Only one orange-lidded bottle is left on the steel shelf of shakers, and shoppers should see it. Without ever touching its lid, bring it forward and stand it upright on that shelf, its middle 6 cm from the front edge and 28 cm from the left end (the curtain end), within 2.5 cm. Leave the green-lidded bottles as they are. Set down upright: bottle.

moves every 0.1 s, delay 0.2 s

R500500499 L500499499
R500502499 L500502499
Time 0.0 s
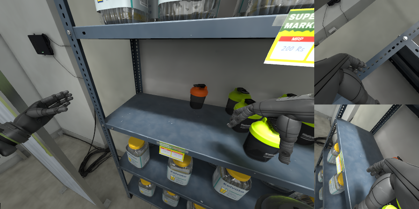C532 R554545290500600500460500592081t513490603i518589604m503590605r489590602l476588586e617536229 L428541324586482548550510414081t513510603i518411604m503411605r489410602l476412586e407615241

R500509499e500509500 L500509499e500509500
R500519499e500519500 L500519499e501519499
R500528498e501528500 L500528499e501527498
R500531499e501531500 L500531499e501530498
R500531499e501531500 L500531499e501531498
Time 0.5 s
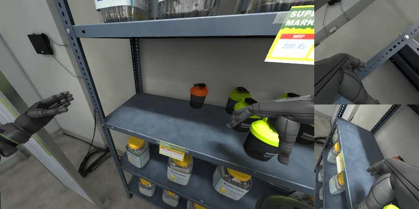C532 R554546290500600500460500592081t513490603i518589604m503590605r489590602l476588586e617538229 L428542324586482548550510414081t513510603i518411604m503411605r489410602l476412586e407616241

R500527499e500528500 L500527498e500529501
R500519499e499522500 L500519498e498523503
hold
hold
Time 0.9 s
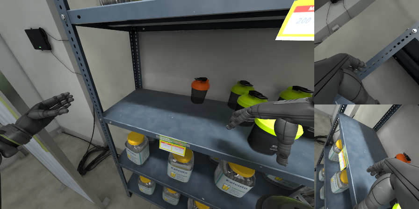C532 R554547290500600500460500592081t513490603i518589604m503590605r489590602l476588586e617538229 L428543324586482548550510414081t513510603i518411604m503411605r489410602l476412586e407616241

hold
hold
R505502508502498499500
R510504520505495498500
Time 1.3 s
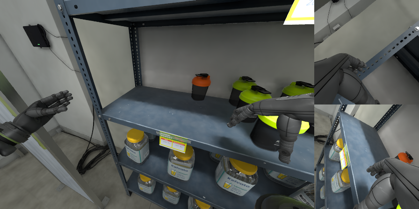C532 R554545290500600500460500592081t513490603i518589604m503590605r489590602l476588586e617536229 L428541324586482548550510414081t513510603i518411604m503411605r489410602l476412586e407615241

R517507537509492497500
R521510550513489494500e511516525
R520513559516490491500e509511526
R517514563518491487500
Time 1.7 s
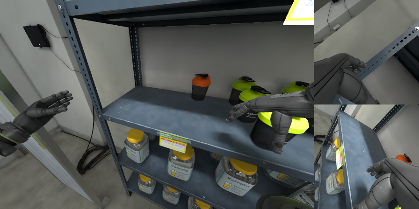C532 R557547297502600505455496589081t513490603i518589604m503590605r489590602l476588586e619538232 L428541324586482548550510414081t513510603i518411604m503411605r489410602l476412586e407615241

R511513562518494483500
R505511561517497480500
R498508559516501479500e496473544
R492506558515503478500e489460544
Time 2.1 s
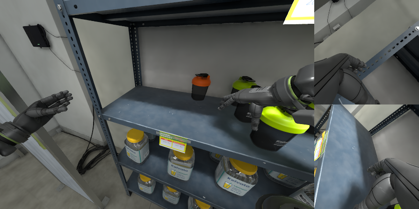C532 R563551320516595525446488583081t513490603i518589604m503590605r489590602l476588586e621539244 L428541324586483548550510414081t513510603i518411604m503411605r489410602l476412586e407615241

R486503555515505480500e484457548
R482500552515507482500e477452547
R476497548516507488500e471453546
R471495545517507493500e468456545
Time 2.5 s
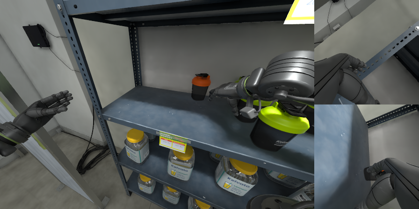C532 R561552338539585537447488584081t513490603i518589604m503590605r489590602l476588586e617526259 L428541324586482548550510414081t513510603i518411604m503411605r489410602l476412586e407615241

R462490541516507502500e467464545
R457484538515506510500e467471543
R456478531511504518500 L500500499
R459474523507501523500
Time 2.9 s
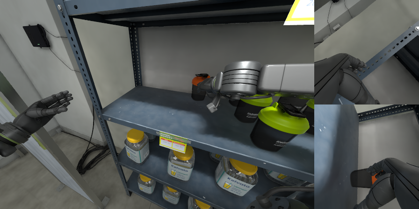C532 R551550352545577546454476585081t513490603i518589604m503590605r489590602l476588586e607513272 L428541324586482548550510414081t513510603i518411604m503411605r489410602l476412586e407615241

R465471515503497525500
R470470509500495526500
R475470505498492525500
R479470502497490524500
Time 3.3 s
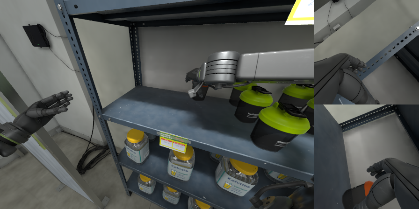C532 R540543358528582550461462584081t513490603i518589604m503590605r489590602l476588586e603511278 L428541324586482548550510414081t513510603i518411604m503411605r489410602l476412586e407615241

R482471500498488524500
R485472499498487523500
R488475498499487522500
R491478497499487520500
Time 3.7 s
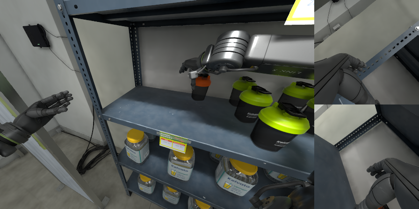C532 R532533359497587548463454581081t513490603i518589604m503590605r489590602l476588586e606516280 L428541324586482548550510414081t513510603i518411604m503411605r489410602l476412586e407615241

R493482497500489516500
R495486497500492512500
R497491498500495507500
hold
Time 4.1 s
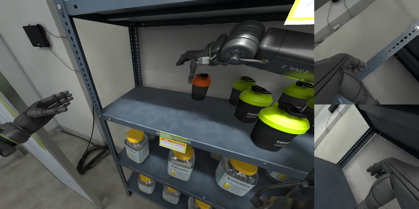C532 R528527359474585546463448577081t513490603i518589604m503590605r489590602l476588586e609523282 L428541324586482548550510414081t513510603i518411604m503411605r489410602l476412586e407615241

hold
hold
hold
hold
hold
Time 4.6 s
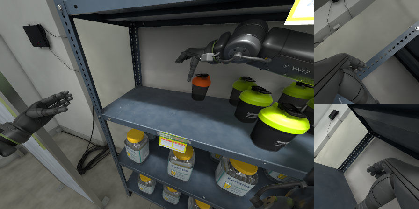C532 R528526359471584545463447576081t513490603i518589604m503590605r489590602l476588586e610524282 L428541324586482548550510414081t513510603i518411604m503411605r489410602l476412586e407615241

R499499497
hold
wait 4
Re501505504
Re501508507
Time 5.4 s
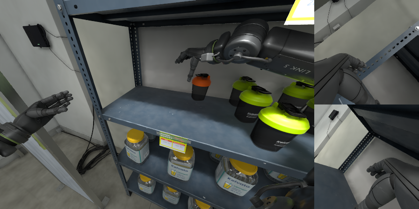C532 R528526358471584545463447576081t513490603i518589604m503590605r489590602l476588586e610524282 L428541324586482548550510414081t513510603i518411604m503411605r489410602l476412586e407615241

hold
hold
hold
hold
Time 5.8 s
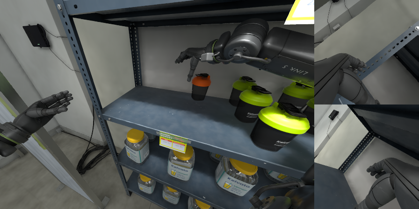C532 R528526358471584545463447576081t513490603i518589604m503590605r489590602l476588586e610525283 L428541324586482548550510414081t513510603i518411604m503411605r489410602l476412586e407615241

hold
L500498499
Re501500502 L500496499e500496500
R500500498e502499502 L500492499e500493500
Re503497503 L500489498e500489500
Re503495503 L500486498e501486500
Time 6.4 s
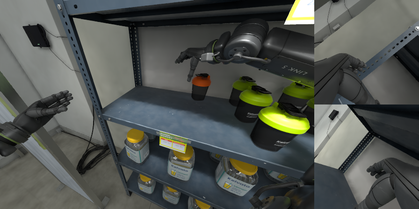C532 R528526358471584545463447576081t513490603i518589604m503590605r489590602l476588586e610526284 L428541324586482548550510414081t513510603i518411604m503411605r489410602l476412586e407614241

R500500499e504494503 L500483498e501483500
Re504493504 L500480499e501480500
Re505493505 L500478499e500478500
Re505493505 L500475499e500475500
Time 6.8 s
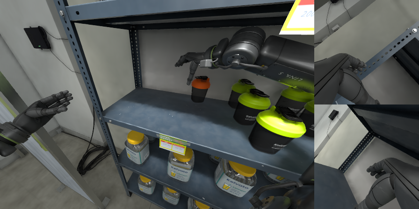C532 R528530358471584545463447576081t513490603i518589604m503590605r489590602l476588586e611529285 L428541324586482548550510414081t513510603i518411604m503411605r489410602l476412586e407615241

Re505493505 L499473499e500474500
Re505494506 L499471498e500472500
Re505494506 L499470498e500471500
Re504495506 L500470498e500470500
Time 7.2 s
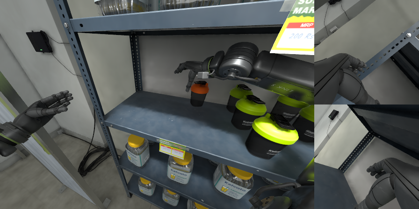C532 R528538358471584545463446576081t513490603i518589604m503590605r489590602l476588586e613535286 L428541324586482548550510414081t513510603i518411604m503411605r489410602l476412586e407614241

Re504496506 L500470499e500470501
Re503497505 L500470499e500471501
Re503498505 L500470499e500471501
Re502499505 L500471498e500471500
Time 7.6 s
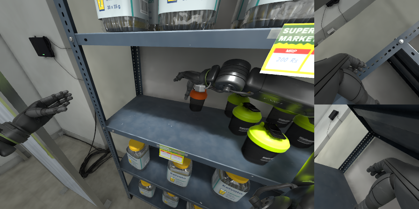C532 R528548358471584545463446576081t513490603i518589604m503590605r489590602l476588586e615543288 L428541324586483548550510414081t513510603i518411604m503411605r489410602l476412586e407613241

Re501501505 L500472498e501472499
Re501502504 L500474498e501474499
R500499498e500503503 L500477499e501477500
Re500502502 L500479499e500480500
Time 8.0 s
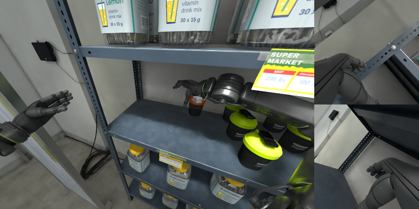C532 R527557358471584545463447576081t513490603i518589604m503590605r489590602l476588586e615553290 L428541324586483548550510414081t513510603i518411604m503411605r489410602l476412586e407614241

Re499502501 L500482499e500482500
L499485498e500485500
R500498498 L499488498e500489500
L499492498e500493501
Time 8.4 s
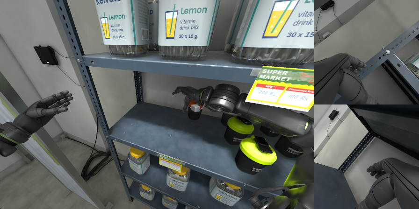C532 R527563358471584545463447576081t513490603i518589604m503590605r489590602l476588586e615561290 L428541324586482548550510414081t513510603i518411604m503411605r489410602l476412586e407614241

Le500496501
hold
L500498499
hold
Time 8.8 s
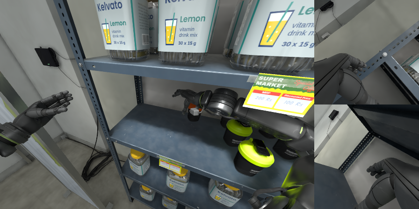C532 R527565358471584545463447576081t513490603i518589604m503590605r489590602l476588586e615563290 L428541324586482548550510414081t513510603i518411604m503411605r489410602l476412586e407615241

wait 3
L500498498
R500500499e500501500 L500495498e500496500
Re499502500 L500492498e500492500
Re499502499 L499488498e500488499
R500500498e499502499 L499486498e500486500
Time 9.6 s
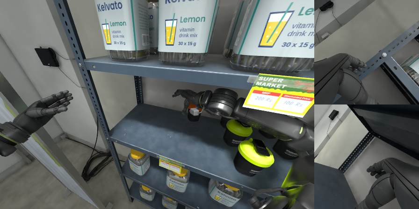C532 R527566358471584545463447576081t513490603i518589604m503590605r489590602l476588586e615564290 L428541324586482548550510414081t513510603i518411604m503411605r489410602l476412586e407614241

Re499501498 L499482498e500483500
Re498501497 L500480499e500480500
Re498499495 L500477499e500477500
Re498498494 L500475499e501475500
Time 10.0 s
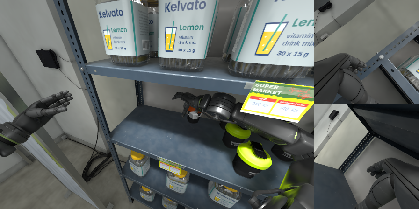C532 R527571358471584545463447576081t513490603i518589604m503590605r489590602l476588586e614570290 L428541324586482548550510414081t513510603i518411604m503411605r489410602l476412586e407614241

Re498496493 L500473498e501473500
Re498495492 L500471498e501472500
Re497494491 L500470498e500471500
Re497493491 L500469498e500470501
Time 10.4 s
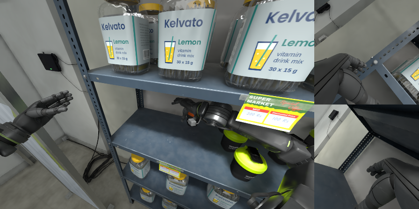C532 R527579358471584545463446576081t513490603i518589604m503590605r489590602l476588586e613577288 L428541324586482548550510414081t513510603i518411604m503411605r489410602l476412586e407614241

Re497492490 L500469498e500470501
Re497490490 L500469498e500470501
Re497490490 L499470499e500470500
Re497489490 L499471499e500471500
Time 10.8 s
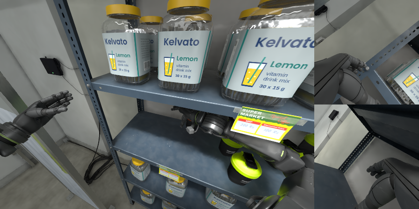C532 R527587358471584545463447576081t513490603i518589604m503590605r489590602l476588586e613584286 L428541324586483548550510414081t513510603i518411604m503411605r489410602l476412586e407615241

Re496490490 L499473499e500473500
Re496490491 L500475498e500475500
R500499498e497491492 L500477498e500478500
Re497492493 L500480498e500480500
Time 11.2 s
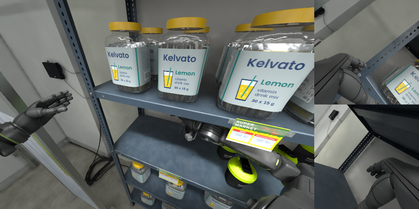C532 R527596358471584545463446576081t513490603i518589604m503590605r489590602l476588586e612590282 L428541324586482548550510414081t513510603i518411604m503411605r489410602l476412586e407615241

Re497493494 L500483498e500483500
L500486498e500486501
L500489498e500490501
R500498499 L500492498e500493501
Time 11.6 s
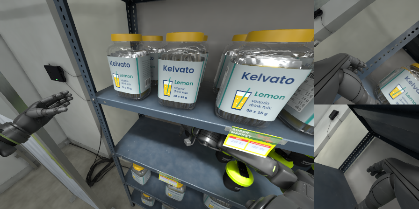C532 R527603358471584545463447576081t513490603i518589604m503590605r489590602l476588586e611594279 L428542324586482548550510414081t513510603i518411604m503411605r489410602l476412586e407614240

hold
hold
hold
hold
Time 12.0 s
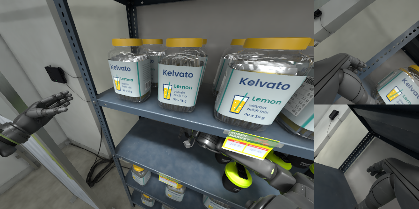C532 R527605358471584545463447576081t513490603i518589604m503590605r489590602l476588586e610595279 L428541324586482548550510414081t513510603i518411604m503411605r489410602l476412586e407615240

R502499496499500504500
R504499492498500508500
R507500488497501514500
R510501484496501519500e499519465
R512502482496503522500e494527457
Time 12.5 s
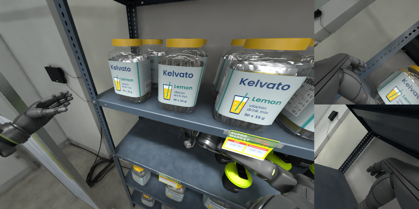C532 R528605357467583544465446577081t513490603i518589604m503590605r489590602l476588586e611596275 L428541324586482548550510414081t513510603i518411604m503411605r489410602l476412586e407615240

R512503481496504523500e490529454
R512504482497505523500e487528454
R511506483498506523500 L499500499
R511507485499508523500e476530454
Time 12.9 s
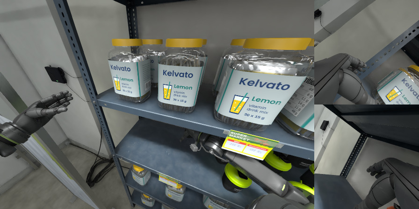C532 R531606352449576542481443580081t513490603i518589604m503590605r489590602l476588586e609605261 L428541324586482548550510414081t513510603i518411604m503411605r489410602l476412586e407615241

R510508486500509523500e468533454
R509510488500510523500e463532456
R508511490501510522500e461529459
R508513492501511522500e457527462
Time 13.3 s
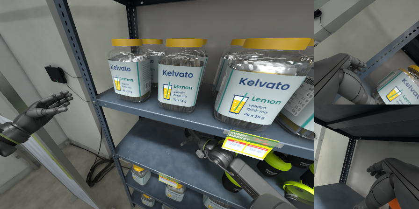C532 R534608348436561545502442581081t513490603i518589604m503590605r489590602l476588586e600614247 L428541324586482548550510414081t513510603i518411604m503411605r489410602l476412586e407615241

R508514494501512521500e454525465
R509515496502513521500
R511516498502513520500
R513517500502514520500
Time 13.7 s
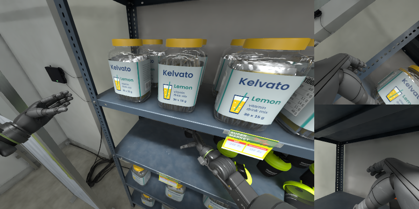C532 R536611346429547553522444580081t513490603i518589604m503590605r489590602l476588586e591621238 L428541324586482548550510414081t513510603i518411604m503411605r489410602l476412586e407615241

R515519502501514520500
R517520504501515520500
R519521507500515519500
R521522509499516518500
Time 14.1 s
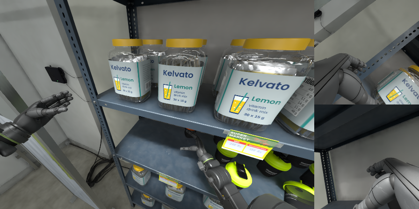C532 R540616347430528566548451573081t513490603i518589604m503590605r489590602l476588586e575626229 L428541324586482548550510414081t513510603i518411604m503411605r489410602l476412586e407615241

R523523511498517518500
R525524513497517518500
R527524515496518517500
R530524518494517516500
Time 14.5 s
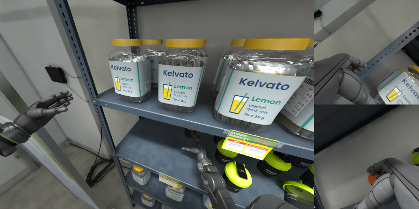C532 R547623350438515577569464563081t513490603i518589604m503590605r489590602l476588586e561630229 L428541324586482548550510414081t513510603i518411604m503411605r489410602l476412586e407615241

R532524521493516516500
R533524523490514516500
R533522524489512515500e463506534 L501499499
R528518521490509513500e474504532
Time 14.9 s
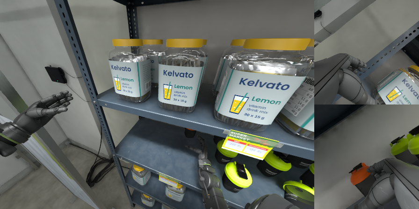C532 R557630357450509586584481550081t513490603i518589604m503590605r489590602l476588586e547633235 L428541324586482548550510414081t513510603i518411604m503411605r489410602l476412586e407615241

R523513516492507509500e485503526
R515508509494505506500e491502517
R509504504e495501509
Re497500505
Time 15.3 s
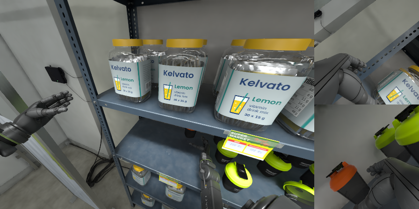C532 R566636363457512590590497543081t513490603i518589604m503590605r489590602l476588586e541635243 L428542324586482548550510414081t513510603i518411604m503411605r489410602l476412586e407615241

hold
hold
hold
hold
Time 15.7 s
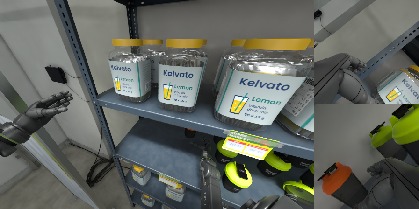C532 R567637364459513590591500542081t513490603i518589604m503590605r489590602l476588586e541635244 L428541324586482548550510414081t513510603i518411604m503411605r489410602l476412586e407615241

hold
R501499500
hold
hold
R501499499
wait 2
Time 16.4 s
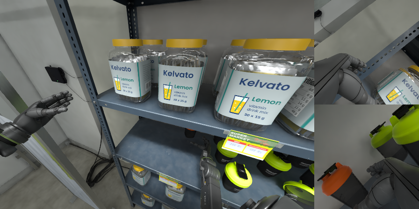C532 R567637365459513590591500542081t513490603i518589604m503590605r489590602l476588586e541635245 L428541324586482548550510414081t513510603i518411604m503411605r489410602l476412586e407615241

Rt500499500i500501500
Rt500494498i500507497m500504498r500502499
Rt500487493i500515492m500511494r500508496l500504497
Rt499483489i500518489m500514491r500513492l499510492
Rt499485488i500515488m500514490r500514491l499513489
Ri500508492m500512490r500513490l498514487
Ri500506494m500508494r500509492
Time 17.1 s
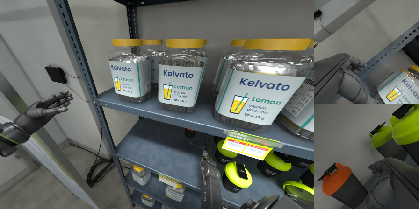C532 R567637364459513590591500542081t512475596i518602598m503601599r489599597l476592583e541635245 L428541324586482548550510414081t513510603i518411604m503411605r489410602l476412586e407615241

Rt501498498i500503497
Ri500502498l499503496
R501502503499499499500t501504504i500492505m500494505r500493506l501495505
R502506509498497498500t500510508i500493505m500489508r500490509
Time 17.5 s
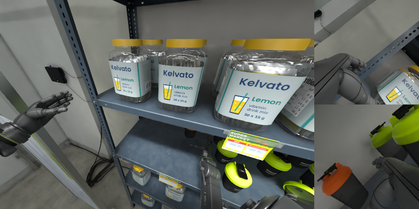C532 R567637364459513590591500542081t512469589i518610590m503611591r489610588l475603572e541635245 L428541324586482548550510414081t513510603i518411604m503411605r489410602l476412586e407615241

R502511520496495498500t500510508i500495504m500494504l501495505e523503517
R501514532494494497500t500505504i500496503m500494504l500499501e529503528
R499516542492493496500t500498499i500496503r500498501e524502539
R496514548492493496500t500497498i500496503l500501499e514499547
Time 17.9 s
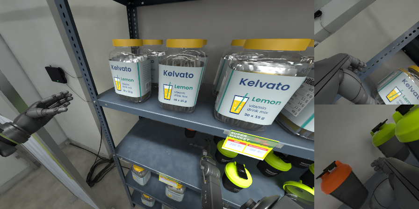C532 R568639368456516588590499545081t512478597i518604595m503603597r489601596l476596580e546636249 L428541324586482548550510414081t513510603i518411604m503411605r489410602l476412586e408615241

R493510547494494497500t500501500e506497549
R492506543t500503502i500501500e498495545
R492503535t500509504i500495502m500497501
R494501527t500500501i500499500m500500501
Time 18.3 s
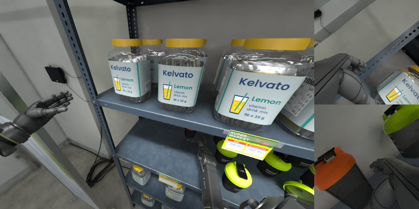C532 R566644383451524583586500551081t513477596i518600598m503600599r489600596l477596580e550635263 L428541324586483548550510414081t513510603i518411604m503411605r489410602l476412586e407615240

R496500517t500499500m500501500
R499499509
Ri500501500
hold
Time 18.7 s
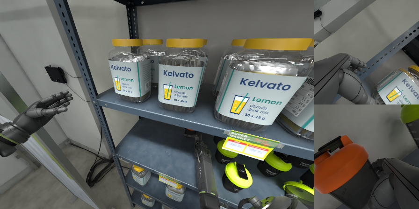C532 R564645391450525583586500552081t513479598i518598598m503600600r489600596l477596580e549634270 L428541324586482548550510414081t513510603i518411604m503411605r489410602l476412586e407615240

Rm500499500
hold
Rt500503501i500497502m500496502r500497502l500493506
R499499499t500509505i500492505m500491505r500491505l500487509
R498499499t500512506i500488507m500488506r500487505l500486509
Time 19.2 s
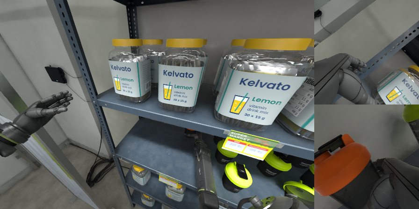C532 R564645392450525583586500552081t513479598i518599598m503599599r489600596l477596580e549634271 L428541324586482548550510414081t513510603i518411604m503411605r489410602l476412586e407615240

R498498499i500487505m500488504r500488504
Rt500509503i500486503m500489502r500489502
R499499499t500501500i500501500m500495500
Ri500503499m500495500r500495500
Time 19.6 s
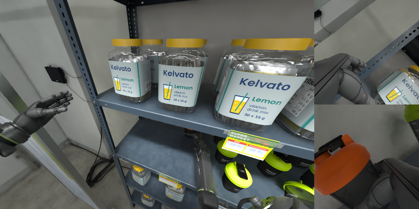C532 R563645392450525583586500552081t512487602i518587605m503585605r489585602l477581589e548634271 L428541324586482548550510414081t513510603i518411604m503411605r489410602l476412586e407615240

Rt501504501i500497501m500499500r500496500
Rt501515504i500488503m500496501
Rt501526504i500483503m500494500
Rt501529503i500485502m500492500r500496500
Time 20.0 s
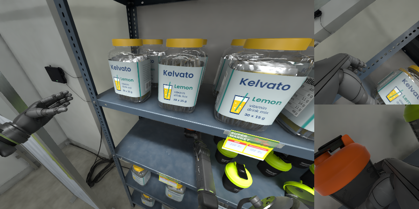C532 R563645392450525583586500552081t512490603i517585605m503583605r490580602l477580590e548634271 L428541324586482548550510414081t513510603i518411604m503411605r489410602l476412586e407615240

Rt500530503i500485502m500489499l500499500
Ri500484501m500488499r500494500l500497501
Ri500483501
hold
hold
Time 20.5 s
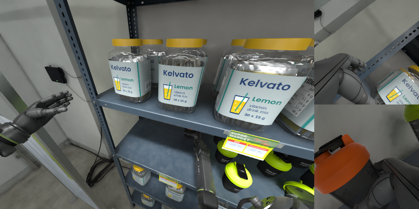C532 R563645392450525583586500552077t513493604i518583605m503582605r489580602l477578590e548634271 L428541324586482548550510414081t513510603i518411604m503411605r489410602l476412586e407615240

R498495497500497500500
R494492494500494500500
R483489485500490500500
R471488476500487500500t498528503i500484502r501494501
R457490466500485500500
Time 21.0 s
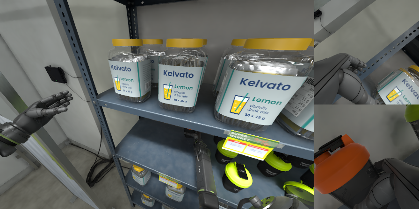C532 R562643391447526581584500554077t513493604i517583605m503582605r489580602l477578591e551634269 L428541324586482548550510414081t513510603i518411604m503411605r489410602l476412586e407615240

R448491460500485500500
R442494456500485500500m501488500r500495500
R440496455500486500500
R440497454500486500500
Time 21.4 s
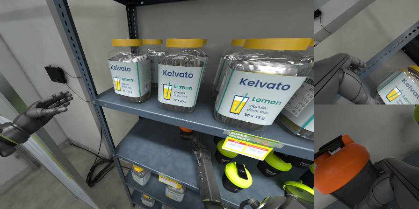C532 R549641381436526572575500566078t512493604i517584605m503583605r490580602l477577591e552635258 L428541324586482548550510414081t513510603i518411604m503411605r489410602l476412586e407615240

R440498454500487500500e501499463
R441498454500487501500t500527503r501494501e506497465
R441499454500487501500e510496468
R441500453500486501500e510495472
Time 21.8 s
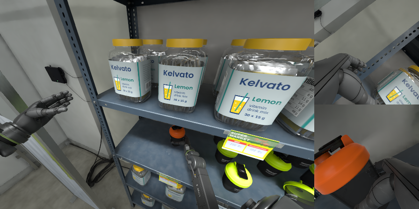C532 R530640367427527563565500576078t511493604i518584605m503583605r489581602l477577591e551635246 L428541324586482548550510414081t513510603i518411604m503411605r489410602l476412586e407615241

R441501454500485501500e509495476
R446503458500484500500e509496481
R454505464500484500500e509497488
R466506473500486500500e511498495
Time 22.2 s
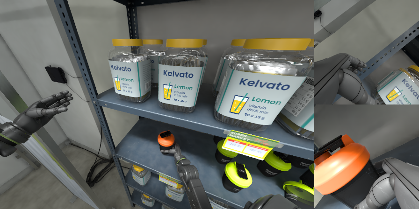C532 R511640353418527551553500585078t511493604i518584605m504583605r490581602l477577591e553634237 L428541324586482548550510414081t513510603i518411604m503411605r489410602l476412586e407615241

R478506482500488501500e513499501
R488504490e511500503
Rt501526503m500487500r500495500e507500503
R499500498
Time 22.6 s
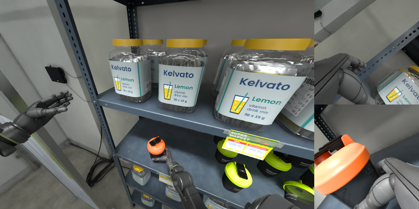C532 R500642344412526539541500591078t511493604i518584605m504583605r490581602l477577591e556633236 L428541324586482548550510414081t513510603i518411604m503411605r489410602l476412586e408615241

hold
hold
R501502499
R501505499
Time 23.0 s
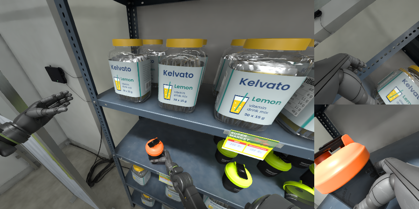C532 R499642344411526537539501592078t512493604i518584605m503583605r490581602l477577591e557633236 L428541324586482548550510414081t513510603i518411604m503411605r489410602l476412586e407615241

R501507499
R501506499t500525503r500494501
hold
hold
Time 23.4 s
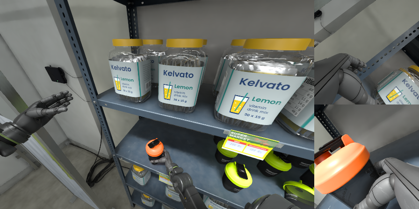C532 R499644344411526537539501592078t512493604i518584605m503583605r490581602l477577591e557633236 L428541324586482548550510414081t513510603i518411604m503411605r489410602l476412586e407615241

hold
R501500499t500519503i500488502m500490500r500496500
R502500499t500506501i500496501m500497500r500499500
Rt500499500i500501500m500501500r500501500
Rt500499499i500501500m500502500r500502500
Rt500499499i500502500m500502500r500502500l500501500
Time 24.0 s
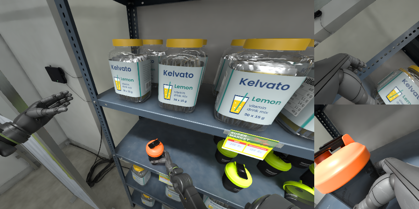C532 R499645344411526537539501592079t513492604i518585605m503583605r489581602l477577591e558633237 L428541324586482548550510414081t513510603i518411604m503411605r489410602l476412586e407615241

Rt500499499i500502500m500502500r500503500l500502499
R502499499t500494497i500506498m500507499r500507500l500506497
R503499498t499489495i500510495m500512496r500515495l501508496
R510498495t500491496i500508495m500511495l499515491
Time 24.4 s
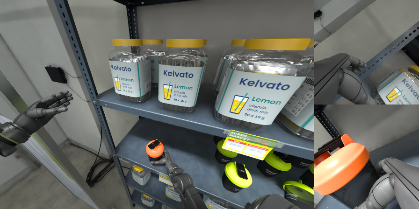C532 R499645344411526537539501592081t513490603i518588604m503586605r489584603l477579590e558633237 L428541324586482548550510414081t513510603i518411604m503411605r489410602l476412586e407615241

R519497491t500496498i500507496l500512492
R532496486i500504497
R543495482i500503497l500504497
R548493480i500503497
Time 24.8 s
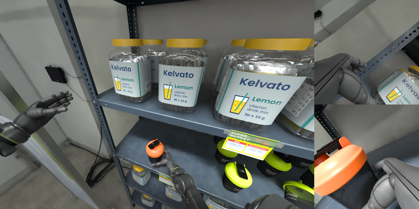C532 R503644342411526537539501592081t512481599i518594602m503597601r489597598l477590584e563632235 L428541324586482548550510414081t513510603i518411604m503411605r489410602l476412586e408615241

R548493480i500503497l499503498
R540494483l499503498e541479487
R531496486l499503498e531482490
R518497491l499503498
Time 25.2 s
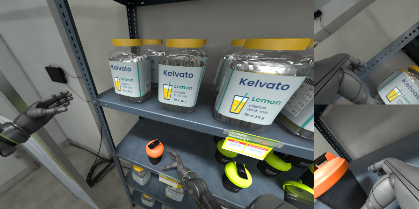C532 R515643337411526537539501592081t512482599i517594602m503598600r489598598l478592583e575627231 L428541324586482548550510414081t513510603i518411604m503411605r489410602l476412586e407615241

R509499495
hold
hold
hold
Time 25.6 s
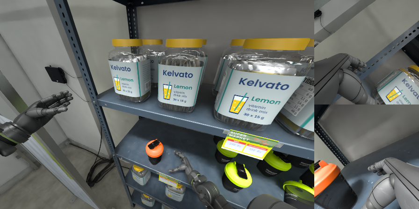C532 R523642334411526537539501592081t512482599i517594602m503598600r489598598l476595581e582622228 L428541324586482548550510414081t513510603i518411604m503411605r489410602l476412586e407615241

hold
hold
hold
hold
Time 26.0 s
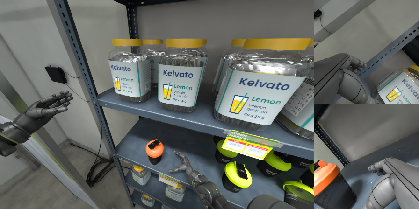C532 R523642334411526537539501592081t513482599i517594602m503598600r489598598l476595580e583622228 L428541324586482548550510414081t513510603i518411604m503411605r489410602l476412586e407615241

hold
hold
hold
hold
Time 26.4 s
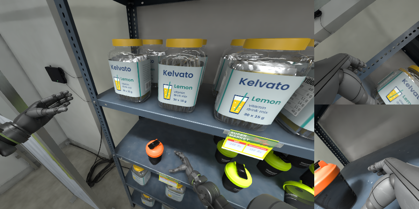C532 R523642334411526537539501592081t513482599i517594602m503598600r489598598l476595580e583622228 L428541324586482548550510414081t513510603i518411604m503411605r489410602l476412586e407615241

done
